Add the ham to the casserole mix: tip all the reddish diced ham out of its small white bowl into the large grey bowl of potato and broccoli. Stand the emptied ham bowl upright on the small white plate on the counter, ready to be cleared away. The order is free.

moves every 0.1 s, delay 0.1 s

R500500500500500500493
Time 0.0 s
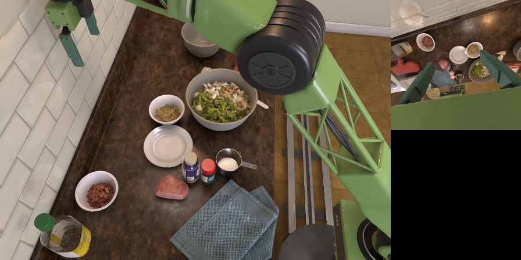C556 R428625396500600500516500599104e531584349

R500504498499500500500
R500510495498501501488
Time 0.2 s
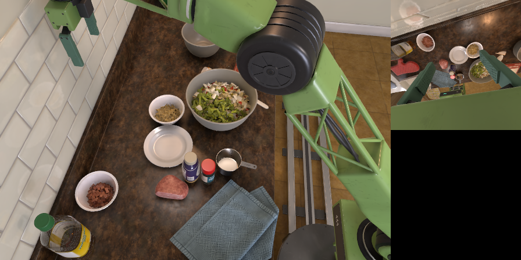C556 R428626396500600500516500599097e531584349

R500522489496503501500
R500533483494504502492
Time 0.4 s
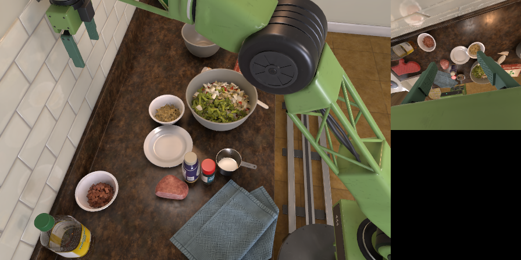C556 R428632393499600496519504598088e533582348

R499543480493503502500
R500546478493503502493
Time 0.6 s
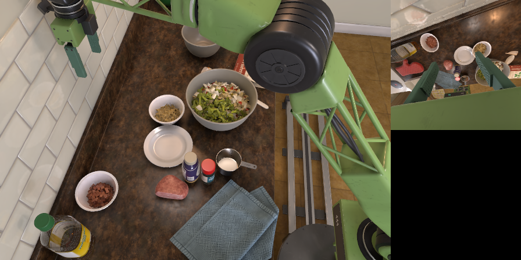C556 R428639390498600492521508597083e535581347

R499546477494504502500
R499546477494504502493
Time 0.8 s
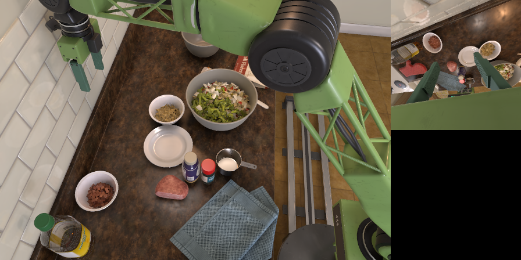C556 R428649385496599488523513596077e536579346

R500546477493504502500
R500546478493504502492
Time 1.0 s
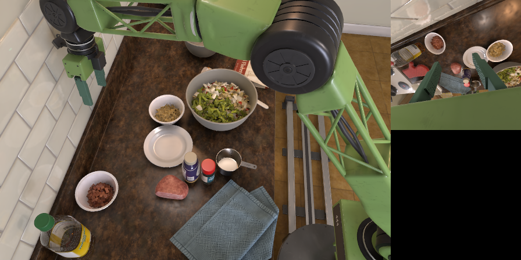C556 R427659380494598483526518595070e536579345

R500546478494503502500
R499547478494503502493
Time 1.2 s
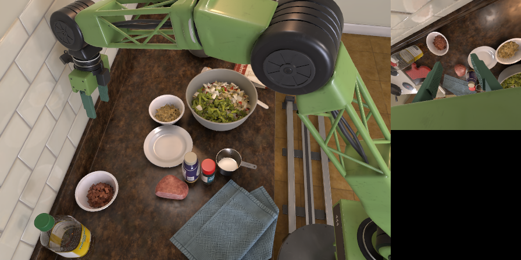C556 R427669375492597479528523593062e535579344

R499546479493504502500
R499546479493504502493
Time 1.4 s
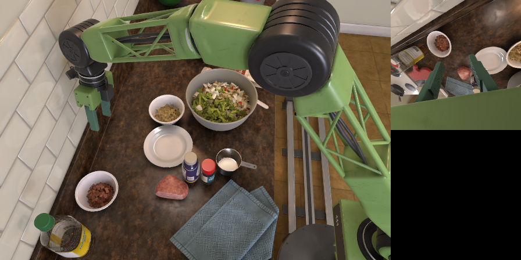C556 R427679370490596474530528591056e534580344

R499546479494504502500
R499546479493504502492
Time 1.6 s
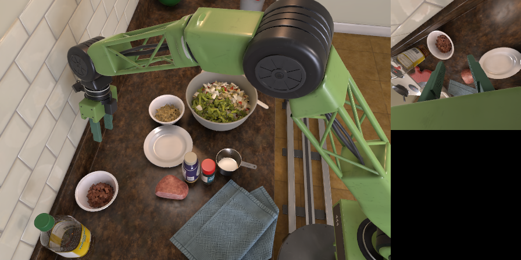C556 R427689366488595470532532589049e532582345

R498545480492504503500
R497545481492504503493
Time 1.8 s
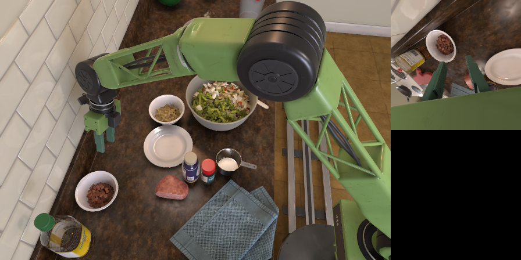C556 R426699361485592465534538586042e529585345

R497536485493504502500
R497525490495503501500
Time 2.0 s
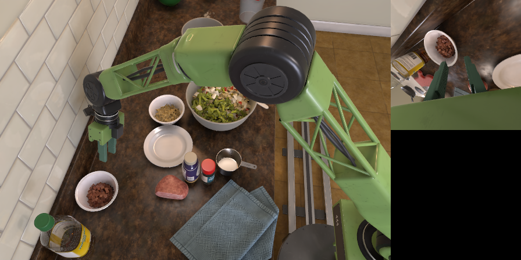C556 R425709357483590460537544582036e526587346

R498513495497502501500
hold
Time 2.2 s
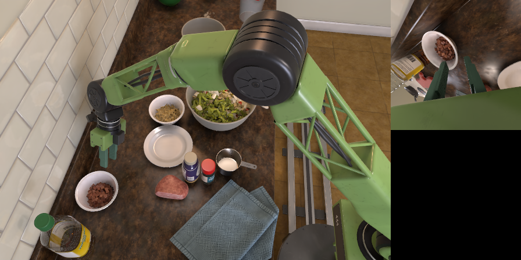C556 R425711357482589459537545581036e525589347

hold
R500501500
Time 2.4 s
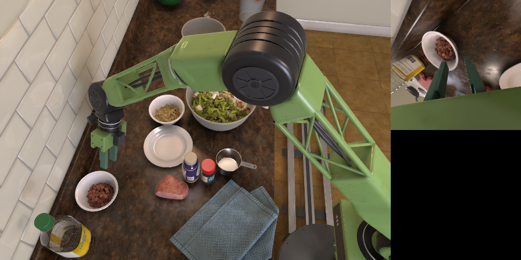C556 R425711357481589459537545581036e525589347

R499506497
R497513494
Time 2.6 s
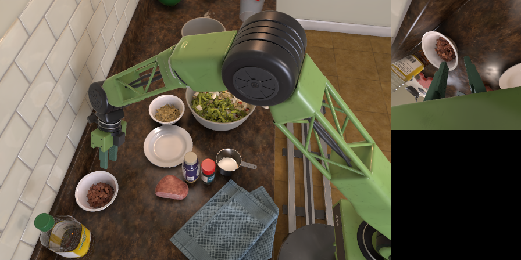C556 R425712356481589459537545581036e525589347

R495522490
R494528488
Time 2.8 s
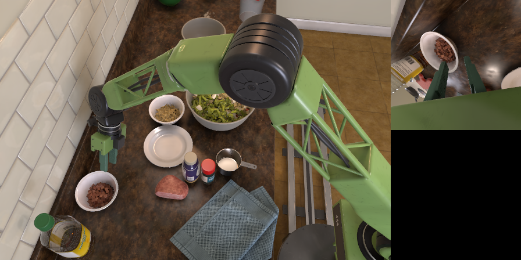C556 R424716354481589458537545581036e522591346

R494528488
R495523490
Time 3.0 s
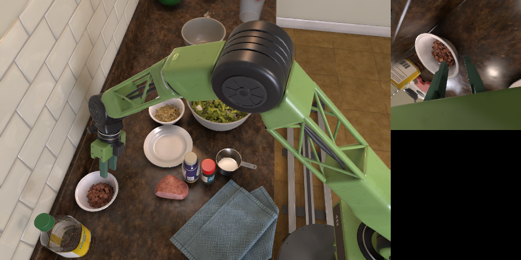C556 R423722351481589459537545581036e519594346

R496517492
R498511495
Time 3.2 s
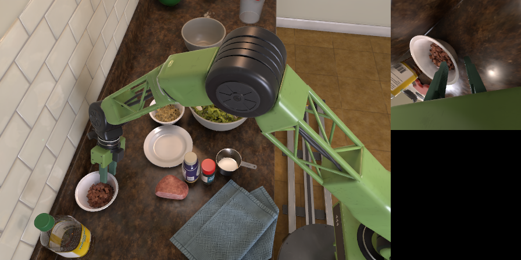C556 R422727350482589458537545581036e517596345

R499504498
hold
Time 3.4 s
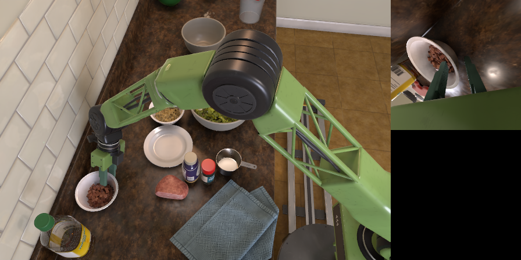C556 R421728349481589459537545581036e516597345

R500500500500500500464
hold
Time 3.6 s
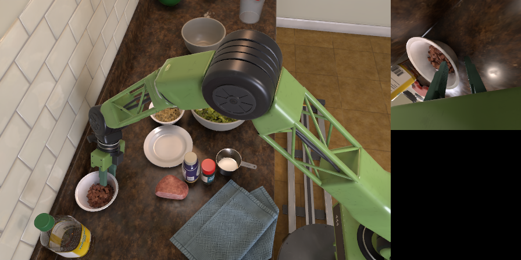C556 R421728349481589459537545581032e516597345

hold
hold
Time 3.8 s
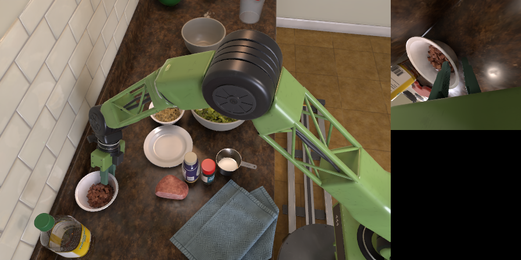C556 R421728349481589459537545581013e516597345

hold
hold
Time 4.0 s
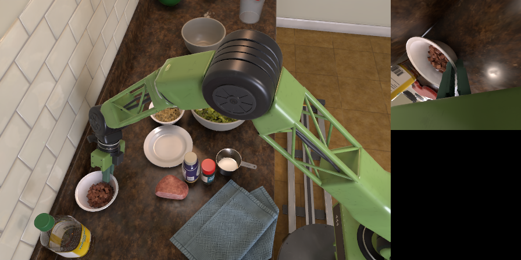C556 R421728349481589458537546581007e516597345

hold
hold
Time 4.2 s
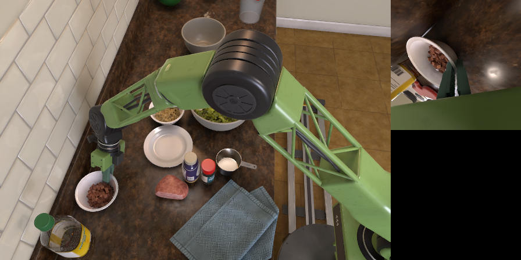C556 R421728349481589458537546581007e516597345

hold
hold
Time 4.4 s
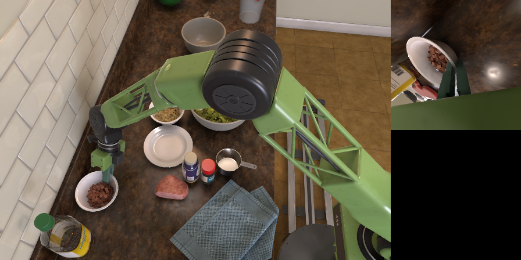C556 R421728349481589458537546581007e516597345

R500494500
R501486500
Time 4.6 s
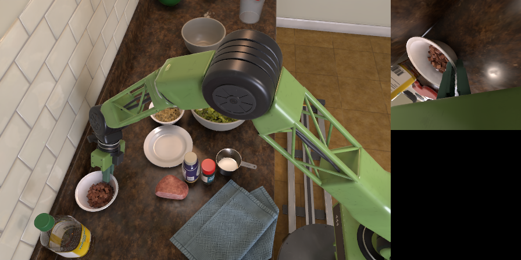C556 R421727349481589458537546581007e517596345

R504472501
R507461503500498500500
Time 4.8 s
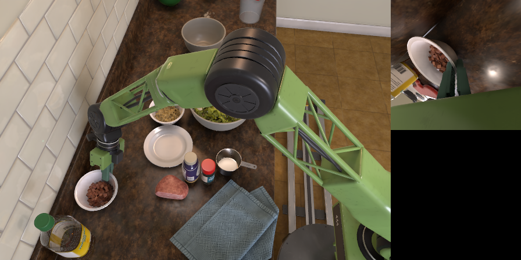C556 R422720349482589459537545581007e519594344

R512453506499495500500
R516452510499492501500
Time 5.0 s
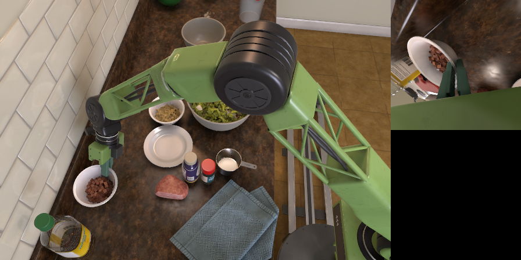C556 R424712350483589458534545582007e524589344

R522455513500488501500
R527459515500484500500
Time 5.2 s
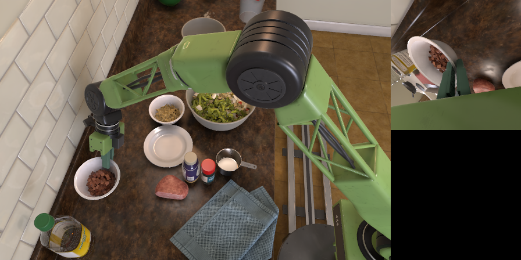C556 R429702353486589457527545585007e529584344

R528467516501482499500
R528472517502482499500
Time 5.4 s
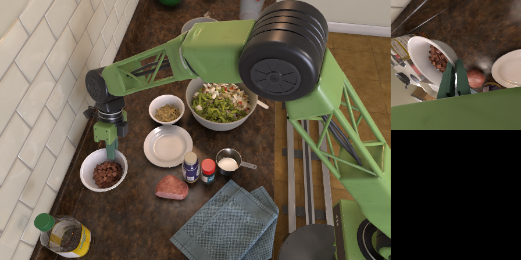C556 R435695356492590457516544588007e533581345

R529477516503482499500
R531480517504482500500
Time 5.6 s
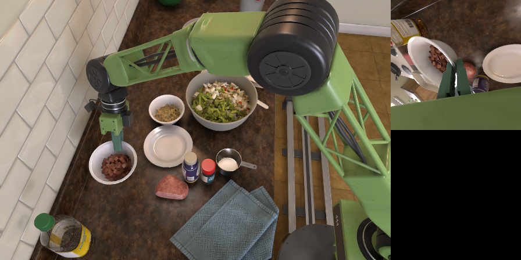C556 R441690360498591458504542591007e536579345

R533484517505482500500
R535485518506482500500
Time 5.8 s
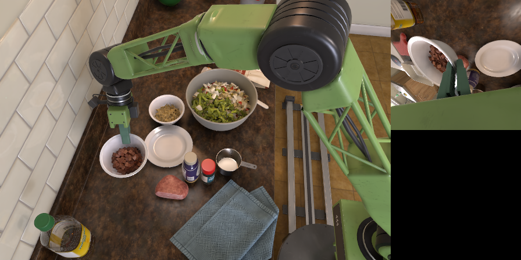C556 R448686363503592462492538592007e540575345

R538488519506483501500
R540490519506485501500
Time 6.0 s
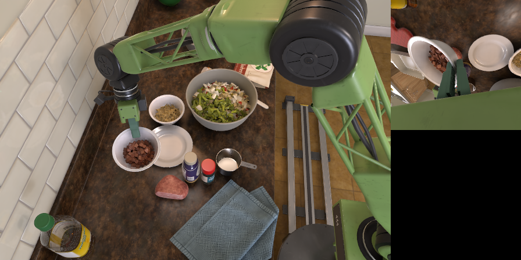C556 R458683368507595468477533592007e545572344

R532494515504490501500
R521497509503494500500
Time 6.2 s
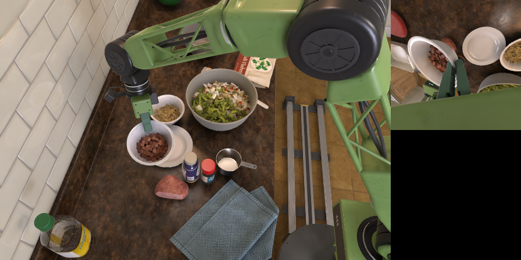C556 R464682371508595471472530591007e550568344

R510500505
hold
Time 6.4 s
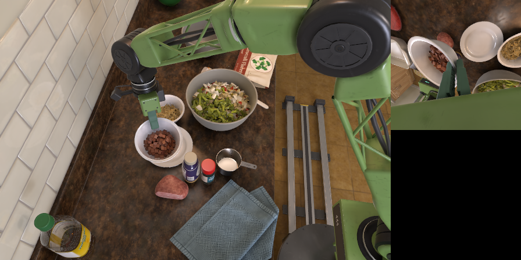C556 R466682372509596473470529591007e552567344

hold
R500499500499499500500
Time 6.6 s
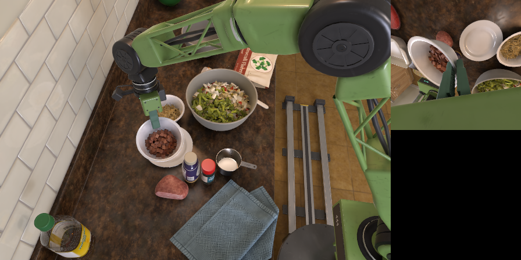C556 R466682372509596473470529591007e552567344

hold
hold
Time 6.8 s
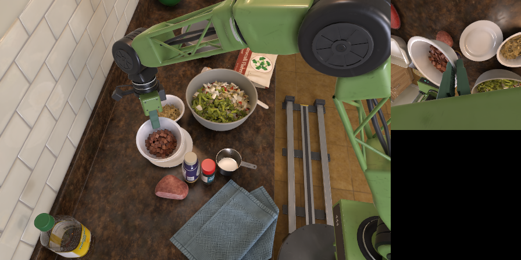C556 R466682372509596472469529590007e552567344

hold
hold
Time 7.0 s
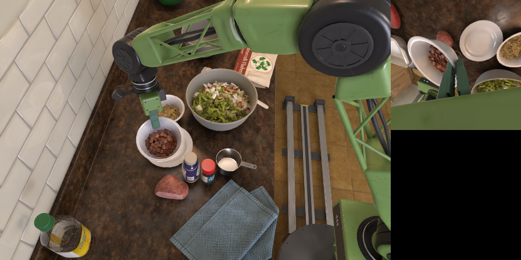C556 R466682372509596472469529590007e552567344

hold
hold
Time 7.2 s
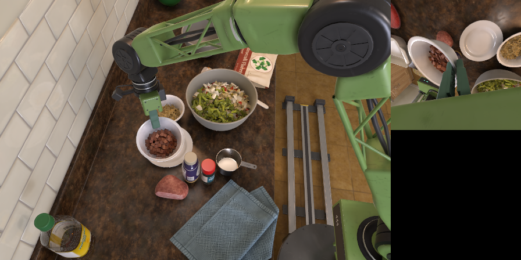C556 R466682372509596472469529590007e552567344

B500500497
B500500487
B500500473
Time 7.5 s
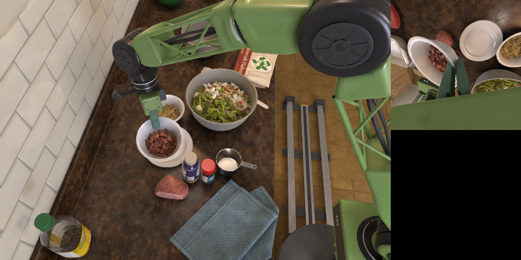C556 R467682373509596472470529591007e552567345

B500500457
B500500445
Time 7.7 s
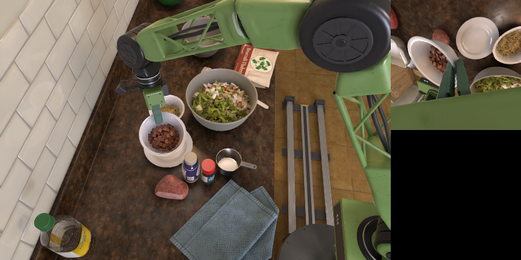C556 R470682382508596472474529592007e555567351

B500500435
B500500429
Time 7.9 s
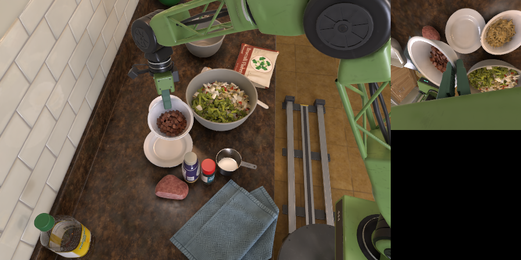C556 R481682402505596471485529594007e561567360

B500500427
B500500428
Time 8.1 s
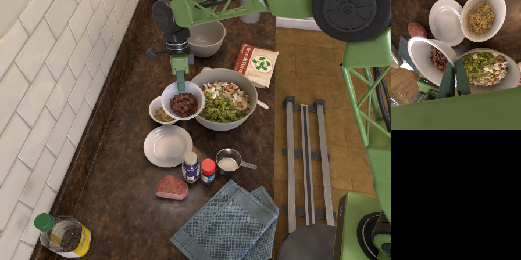C556 R494682421501596471495529595007e568567370

B500500433
B500500442
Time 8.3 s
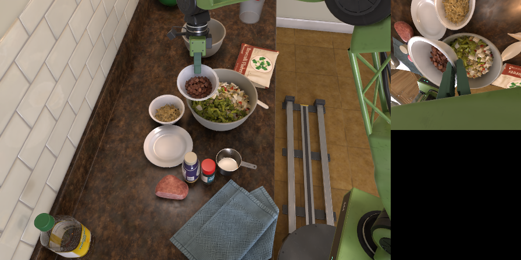C556 R507682436498596471505529595007e576567379

B500500453
B500500466
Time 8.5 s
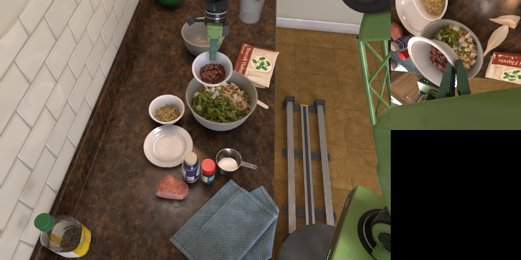C556 R516682445497596471510530595007e582567384

B500500481
hold
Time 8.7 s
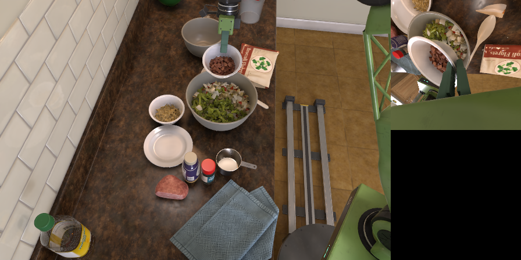C556 R522682451495596471515529594007e585567387

hold
hold
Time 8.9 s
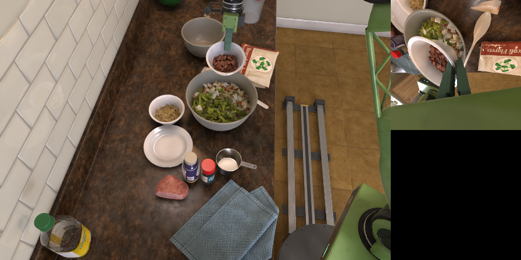C556 R523682451495596471515529594007e585567387

hold
hold
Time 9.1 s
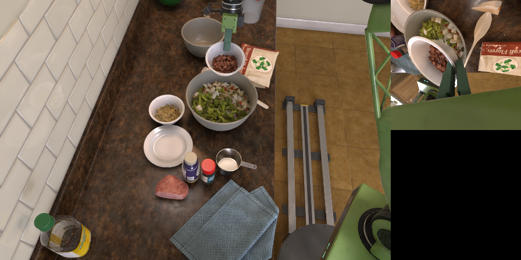C556 R523682451495596471515529594007e585567386

R500499501502500500500
R500499502506500499500
R501499502511500498500
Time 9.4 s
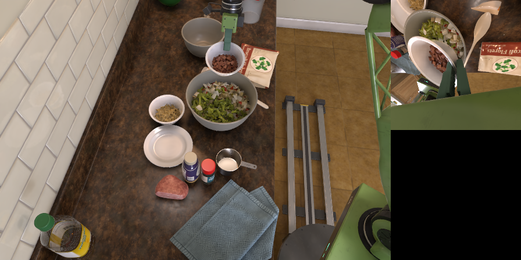C556 R523682452496596474515527595007e585566385

R501501503515500497500
R501503503517500497500
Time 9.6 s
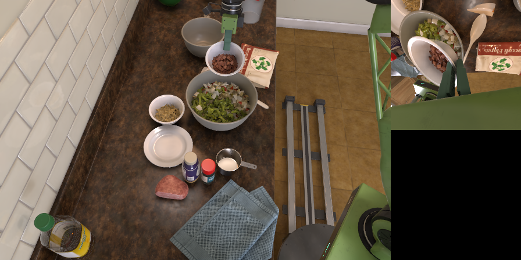C556 R523682453498599486516514598007e586564381

R501504502519500497500
R501504501519500497500
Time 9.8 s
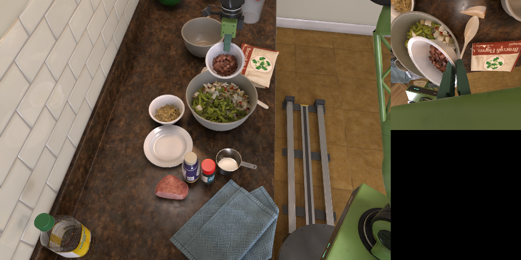C556 R523683453500600496516504599007e586562376

R501505500519500497500
R500504500519500497500
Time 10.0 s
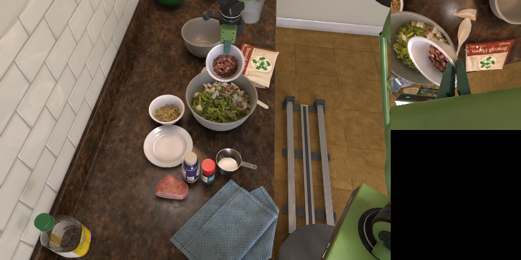C556 R523684453502599510516490598007e586560371

R500502498519500497500
R499500496519500497500
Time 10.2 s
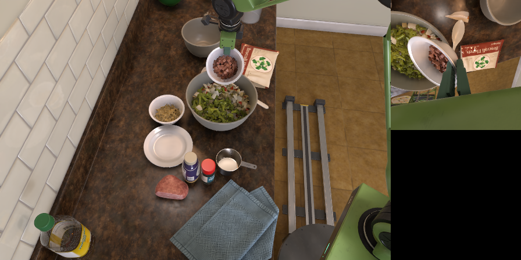C556 R523685454504597524516475596007e585558367

R499499496519500497500
R499498495518500497500
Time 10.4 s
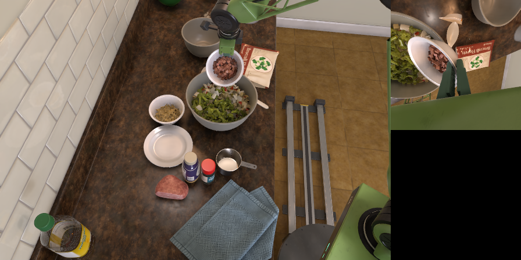C556 R523685453507591541515459590007e584557363

R499498494517500497500
R499496493516500497500
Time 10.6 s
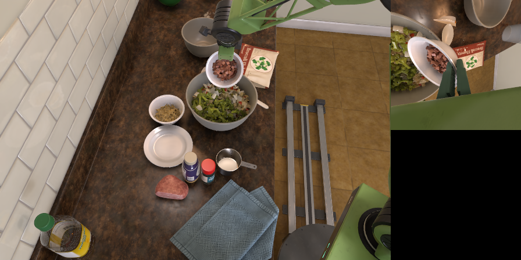C556 R523685452509585552514448584007e583556360

R499494491515500497500
R498493490514500498500
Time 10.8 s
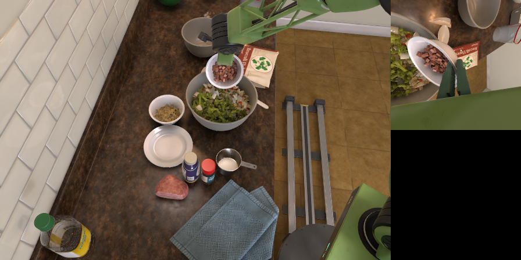C556 R523684450510580559513440579007e582556357

R498492490513500498500
R498492490512500498500
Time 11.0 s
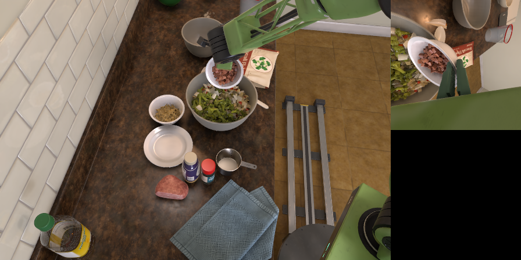C556 R522682448511572568512431571007e580555354

R499493490512500498500
R499493490512500498500
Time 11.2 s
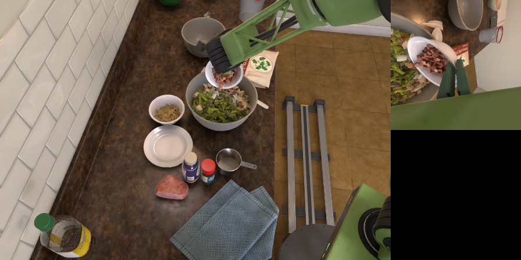C556 R522681446512567573511426567007e579555352

R499494490511500498500
R498494489511500498500
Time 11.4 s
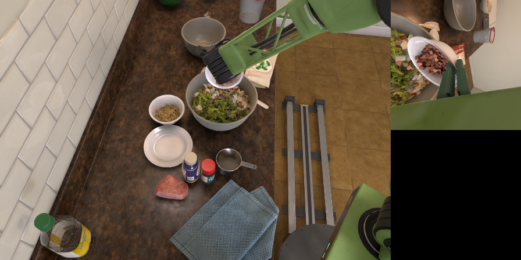C556 R522680444513561578510421560007e577556350

R498494489512500498500
R497494489512500498500
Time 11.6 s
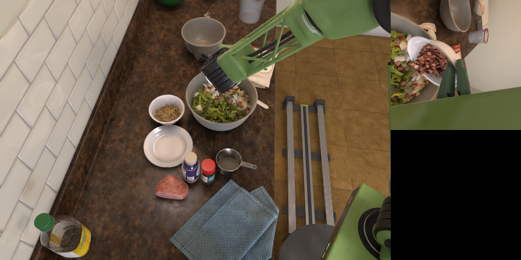C556 R521679442514554583508416553007e575556349

R498494489512500498500
R498494489512500498500
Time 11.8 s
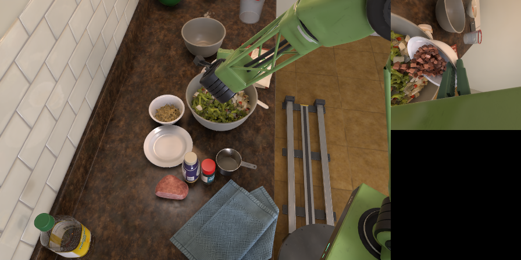C556 R521677439514544589507410544007e572557347

R498494488512500498500
R498494486514501498500
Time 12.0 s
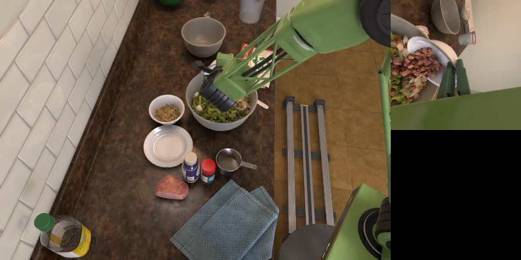C556 R520676436515536592506407536007e569558346

R498494485515501498500
R498496487514500498500
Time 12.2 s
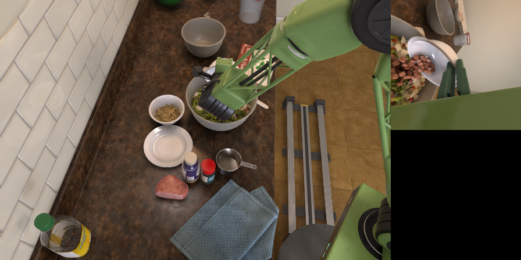C556 R520674433516526595504403525007e565560345

R499497491510500498500
R500499495506500499500
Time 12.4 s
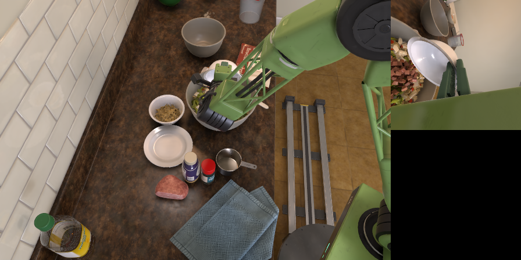C556 R520674431516519597503402519007e561562345

R500499498
hold
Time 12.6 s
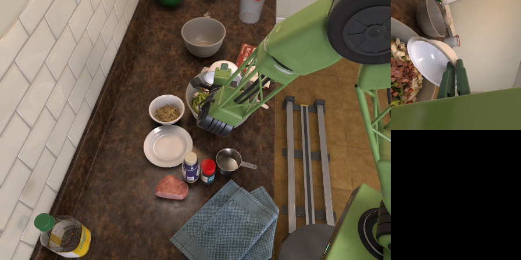C556 R520674430516516597503401516007e560562345

hold
hold
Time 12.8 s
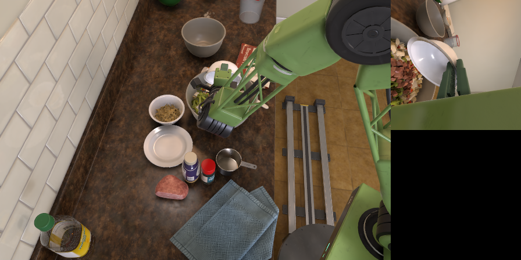C556 R520674430516516597503401516007e560562345

R500500500
hold
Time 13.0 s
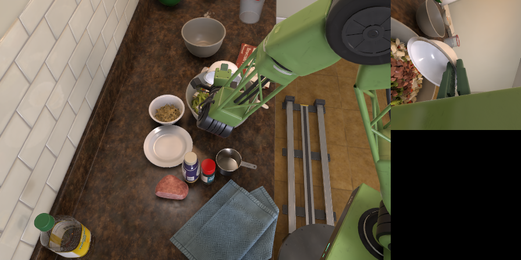C556 R520674430516516597503401516007e560562345

R499497500498499500500
R497494500494497500500
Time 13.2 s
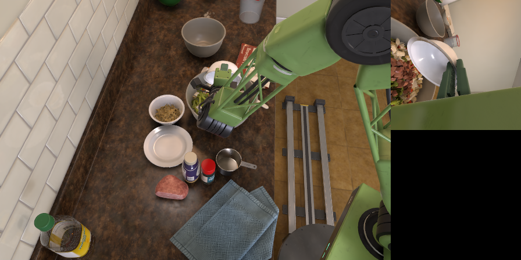C556 R519674431515517597503401517007e561562345

R494491500489494501500
R491490500486492502500
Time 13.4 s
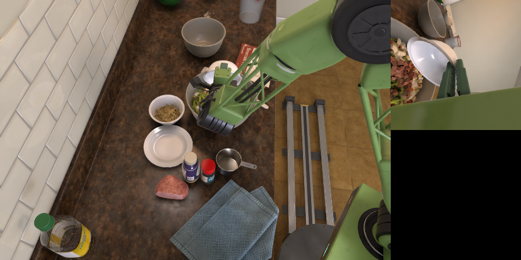C556 R519672430513522597502402522007e566559343

R488490498484491501500
R486491496483490501500
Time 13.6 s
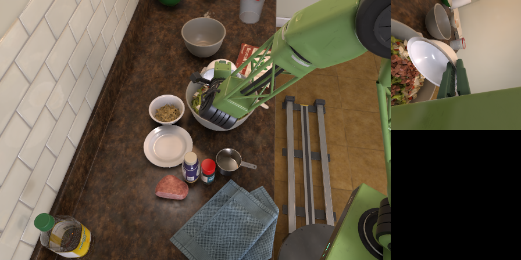C556 R516670430507532594502405532007e574555341

R483493495483490500500
R482495493483490499500
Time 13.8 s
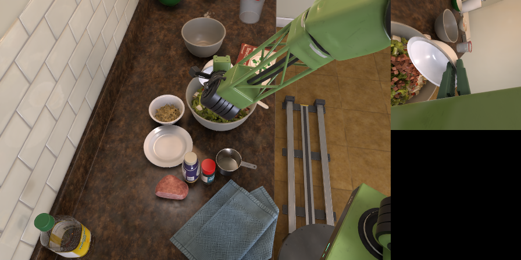C556 R513669429500544590500410544007e580551339

R480498492483490499500
R480499490483490499500
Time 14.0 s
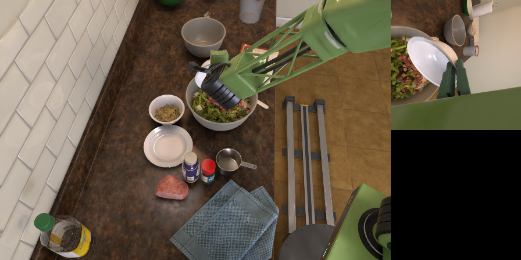C556 R509668428495555583495416555007e584550337

R478501489482490498500
R476503488483491497500
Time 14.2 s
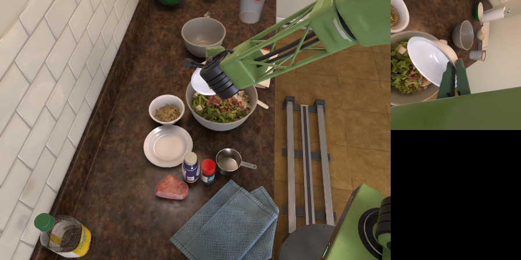C556 R505668426490565575490424564007e587549337

R477504488484491497500
R478506488485491497500
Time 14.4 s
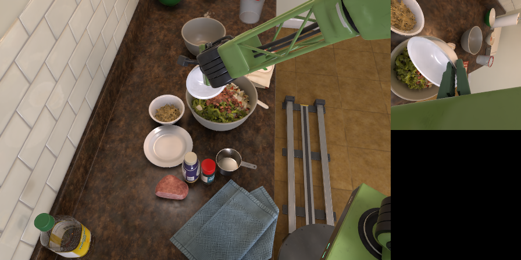C556 R500669423487574566484433572007e586549338

R479507487485492496500
R478509486485492495500
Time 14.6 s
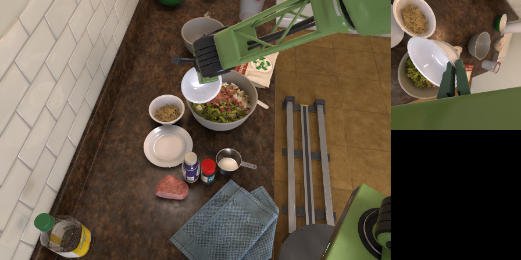C556 R495670421485581557478441578007e585550339

R476512485485491495500
R476514483484490494500
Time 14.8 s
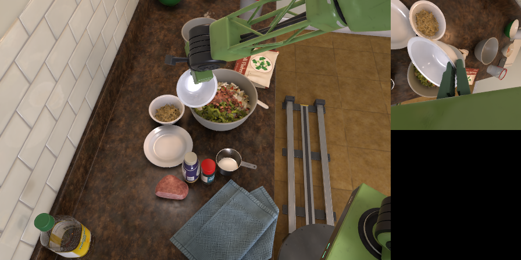C556 R490672418485587547471451582007e582552341

R476516482483490493500
R476518481483491493500
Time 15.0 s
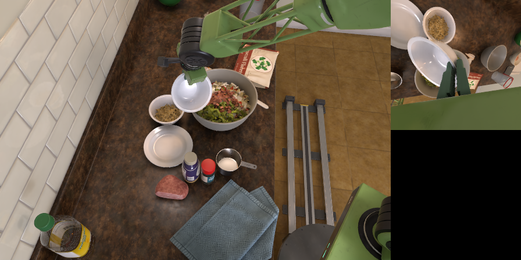C556 R484675413486594532461465585007e577554344

R476520481484491493500
R477522480485490492500
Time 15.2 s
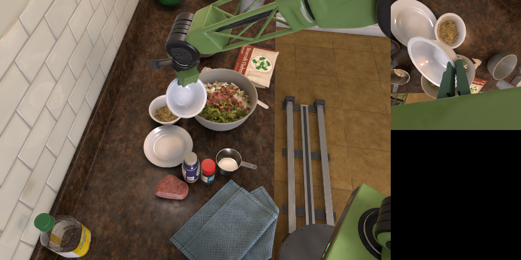C556 R478679409489597520454477586007e571557347

R479525480485490491500
R480526481485491490500
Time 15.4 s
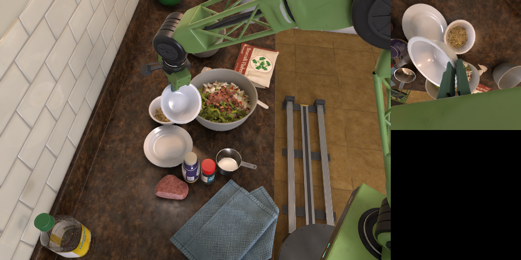C556 R475683406493599512448486584007e564562351

R481528481485491489500
R483530481485491489500
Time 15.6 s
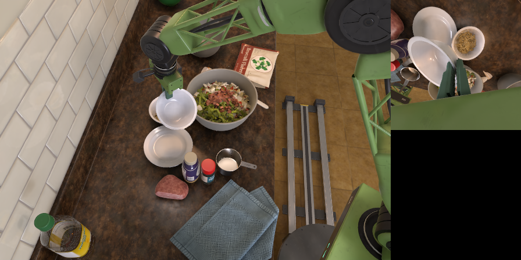C556 R470690401502600499441502580007e556568354

R485532482486491489500
R487534483487490488500
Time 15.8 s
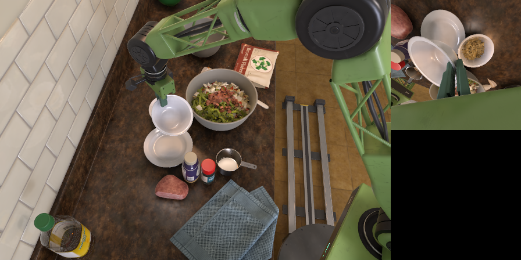C556 R467695398508599491437512577007e547574358

R489538484487490488500
R492540486487491488500
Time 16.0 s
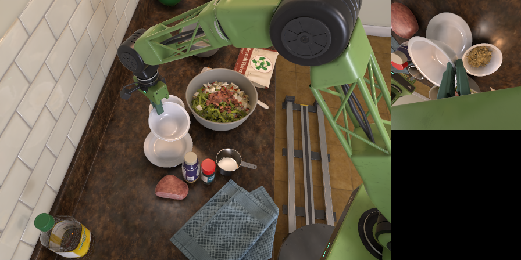C556 R464702395517597483433524570007e538582361

R495540490489492489500
R496540492491493490500
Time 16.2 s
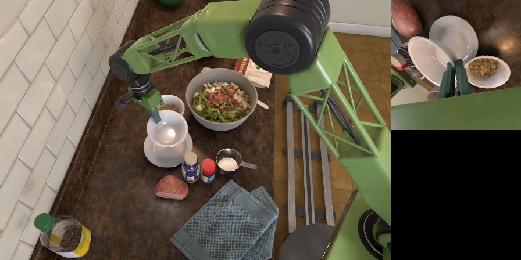C556 R463711392527593476431536563007e530591364

R498535494495496493500
R499528497
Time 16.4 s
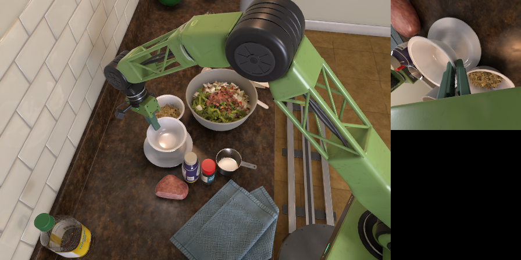C556 R462719391534590472431544557007e524598366

R501518499499500500500
R501511500
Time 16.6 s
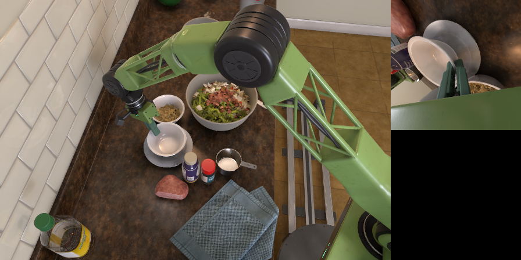C556 R462725390535589472431545557007e523600367

R500505500500500500500
hold
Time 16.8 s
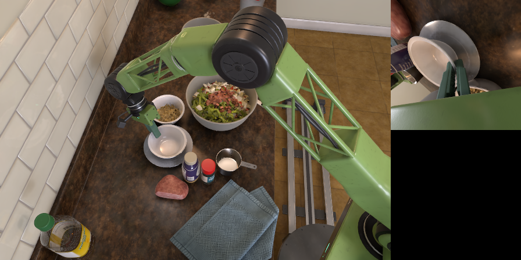C556 R462726390535589470432546556007e522601367

hold
hold
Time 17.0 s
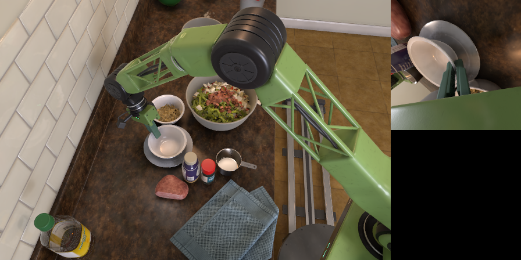C556 R462726390536589471432546556006e522601367

R500500500500500500500
hold
hold
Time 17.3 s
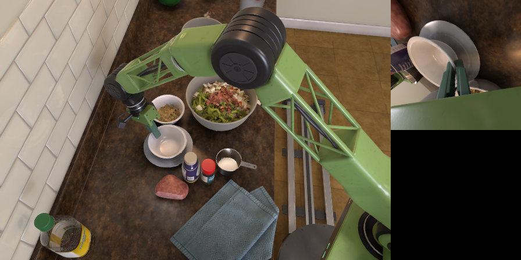C556 R462726390536589471432546556006e522601367

hold
R500500500500500500516
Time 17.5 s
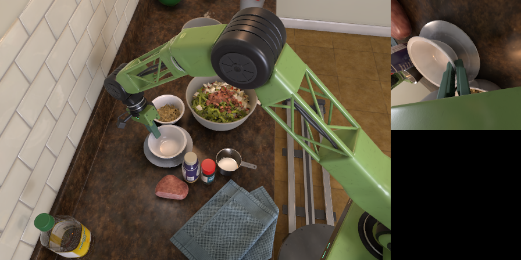C556 R462726390536589471432546556006e522601367

hold
hold
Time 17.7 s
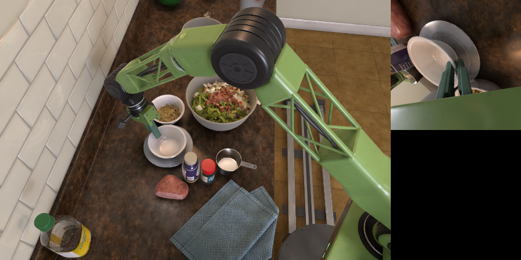C556 R462726390536589471432546556021e522601367

hold
R500499500
R498495502501500501500
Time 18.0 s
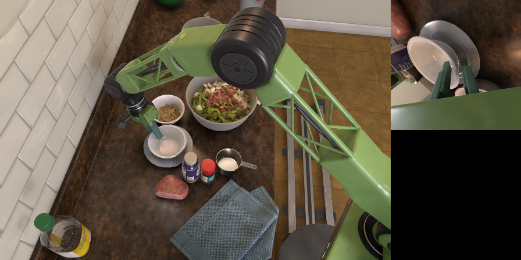C556 R462726390536589471432546556023e522601367

R495489504
R493476505
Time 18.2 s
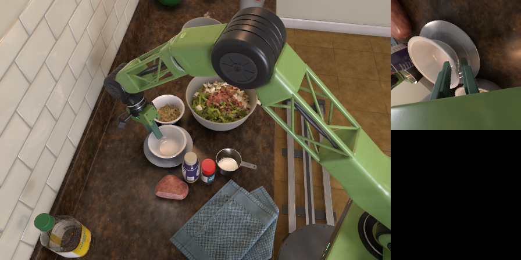C556 R461725391535589471431545557023e523600367

R491465506500500500517
R492457506
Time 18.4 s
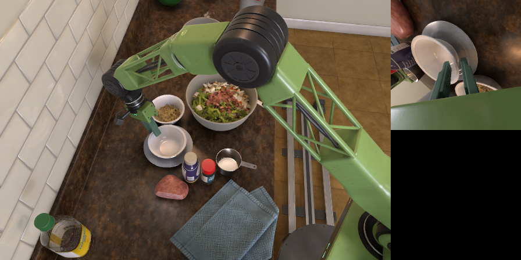C556 R460719392535589471431545557023e524598366

R494457505500500500531
R496458504
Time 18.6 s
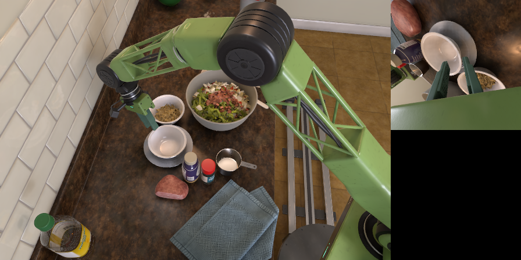C556 R458710393535589472431545557043e526596366

R497459502499500500523
R498469501
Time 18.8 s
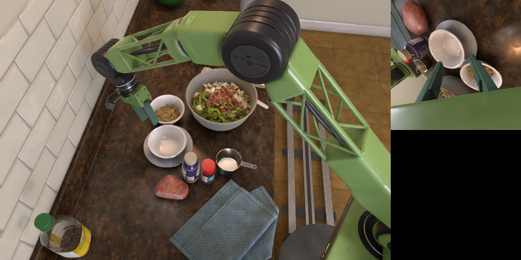C556 R457698394535589471431545557063e529593365

R499481501
R500491500
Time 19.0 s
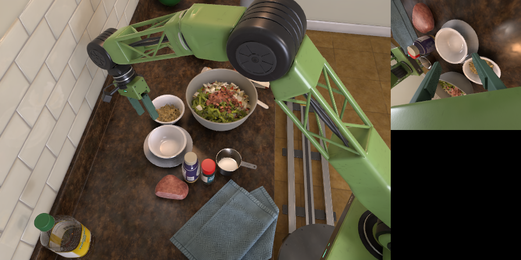C556 R457695394535589471431545556073e530592364

hold
hold
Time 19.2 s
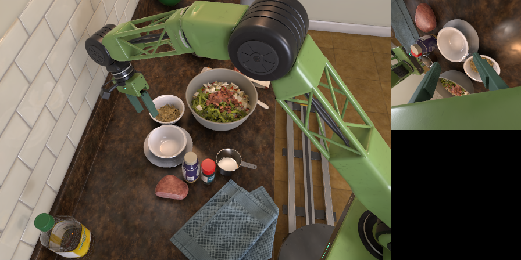C556 R457693394535589471431545556073e530592364

hold
hold
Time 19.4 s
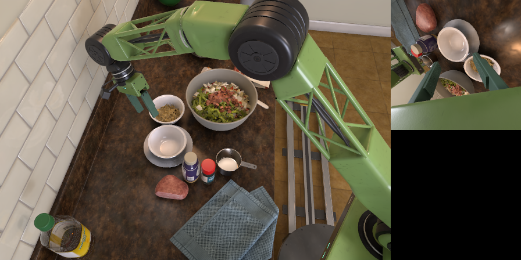C556 R457693394535589471431546556073e530592364

hold
hold
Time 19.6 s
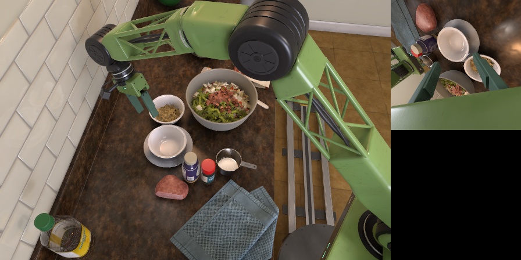C556 R457693394535589471431546556073e530592364

hold
hold
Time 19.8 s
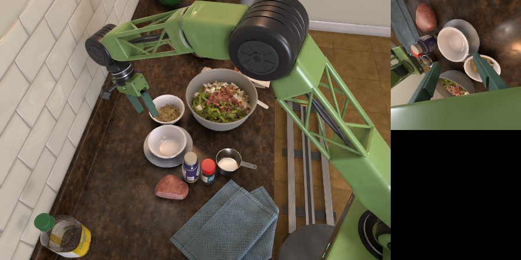C556 R457693394535589471431546556073e530592364

hold
hold
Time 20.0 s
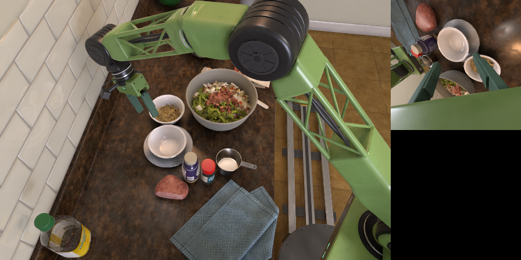C556 R457693394535589471431546556073e530592364

done
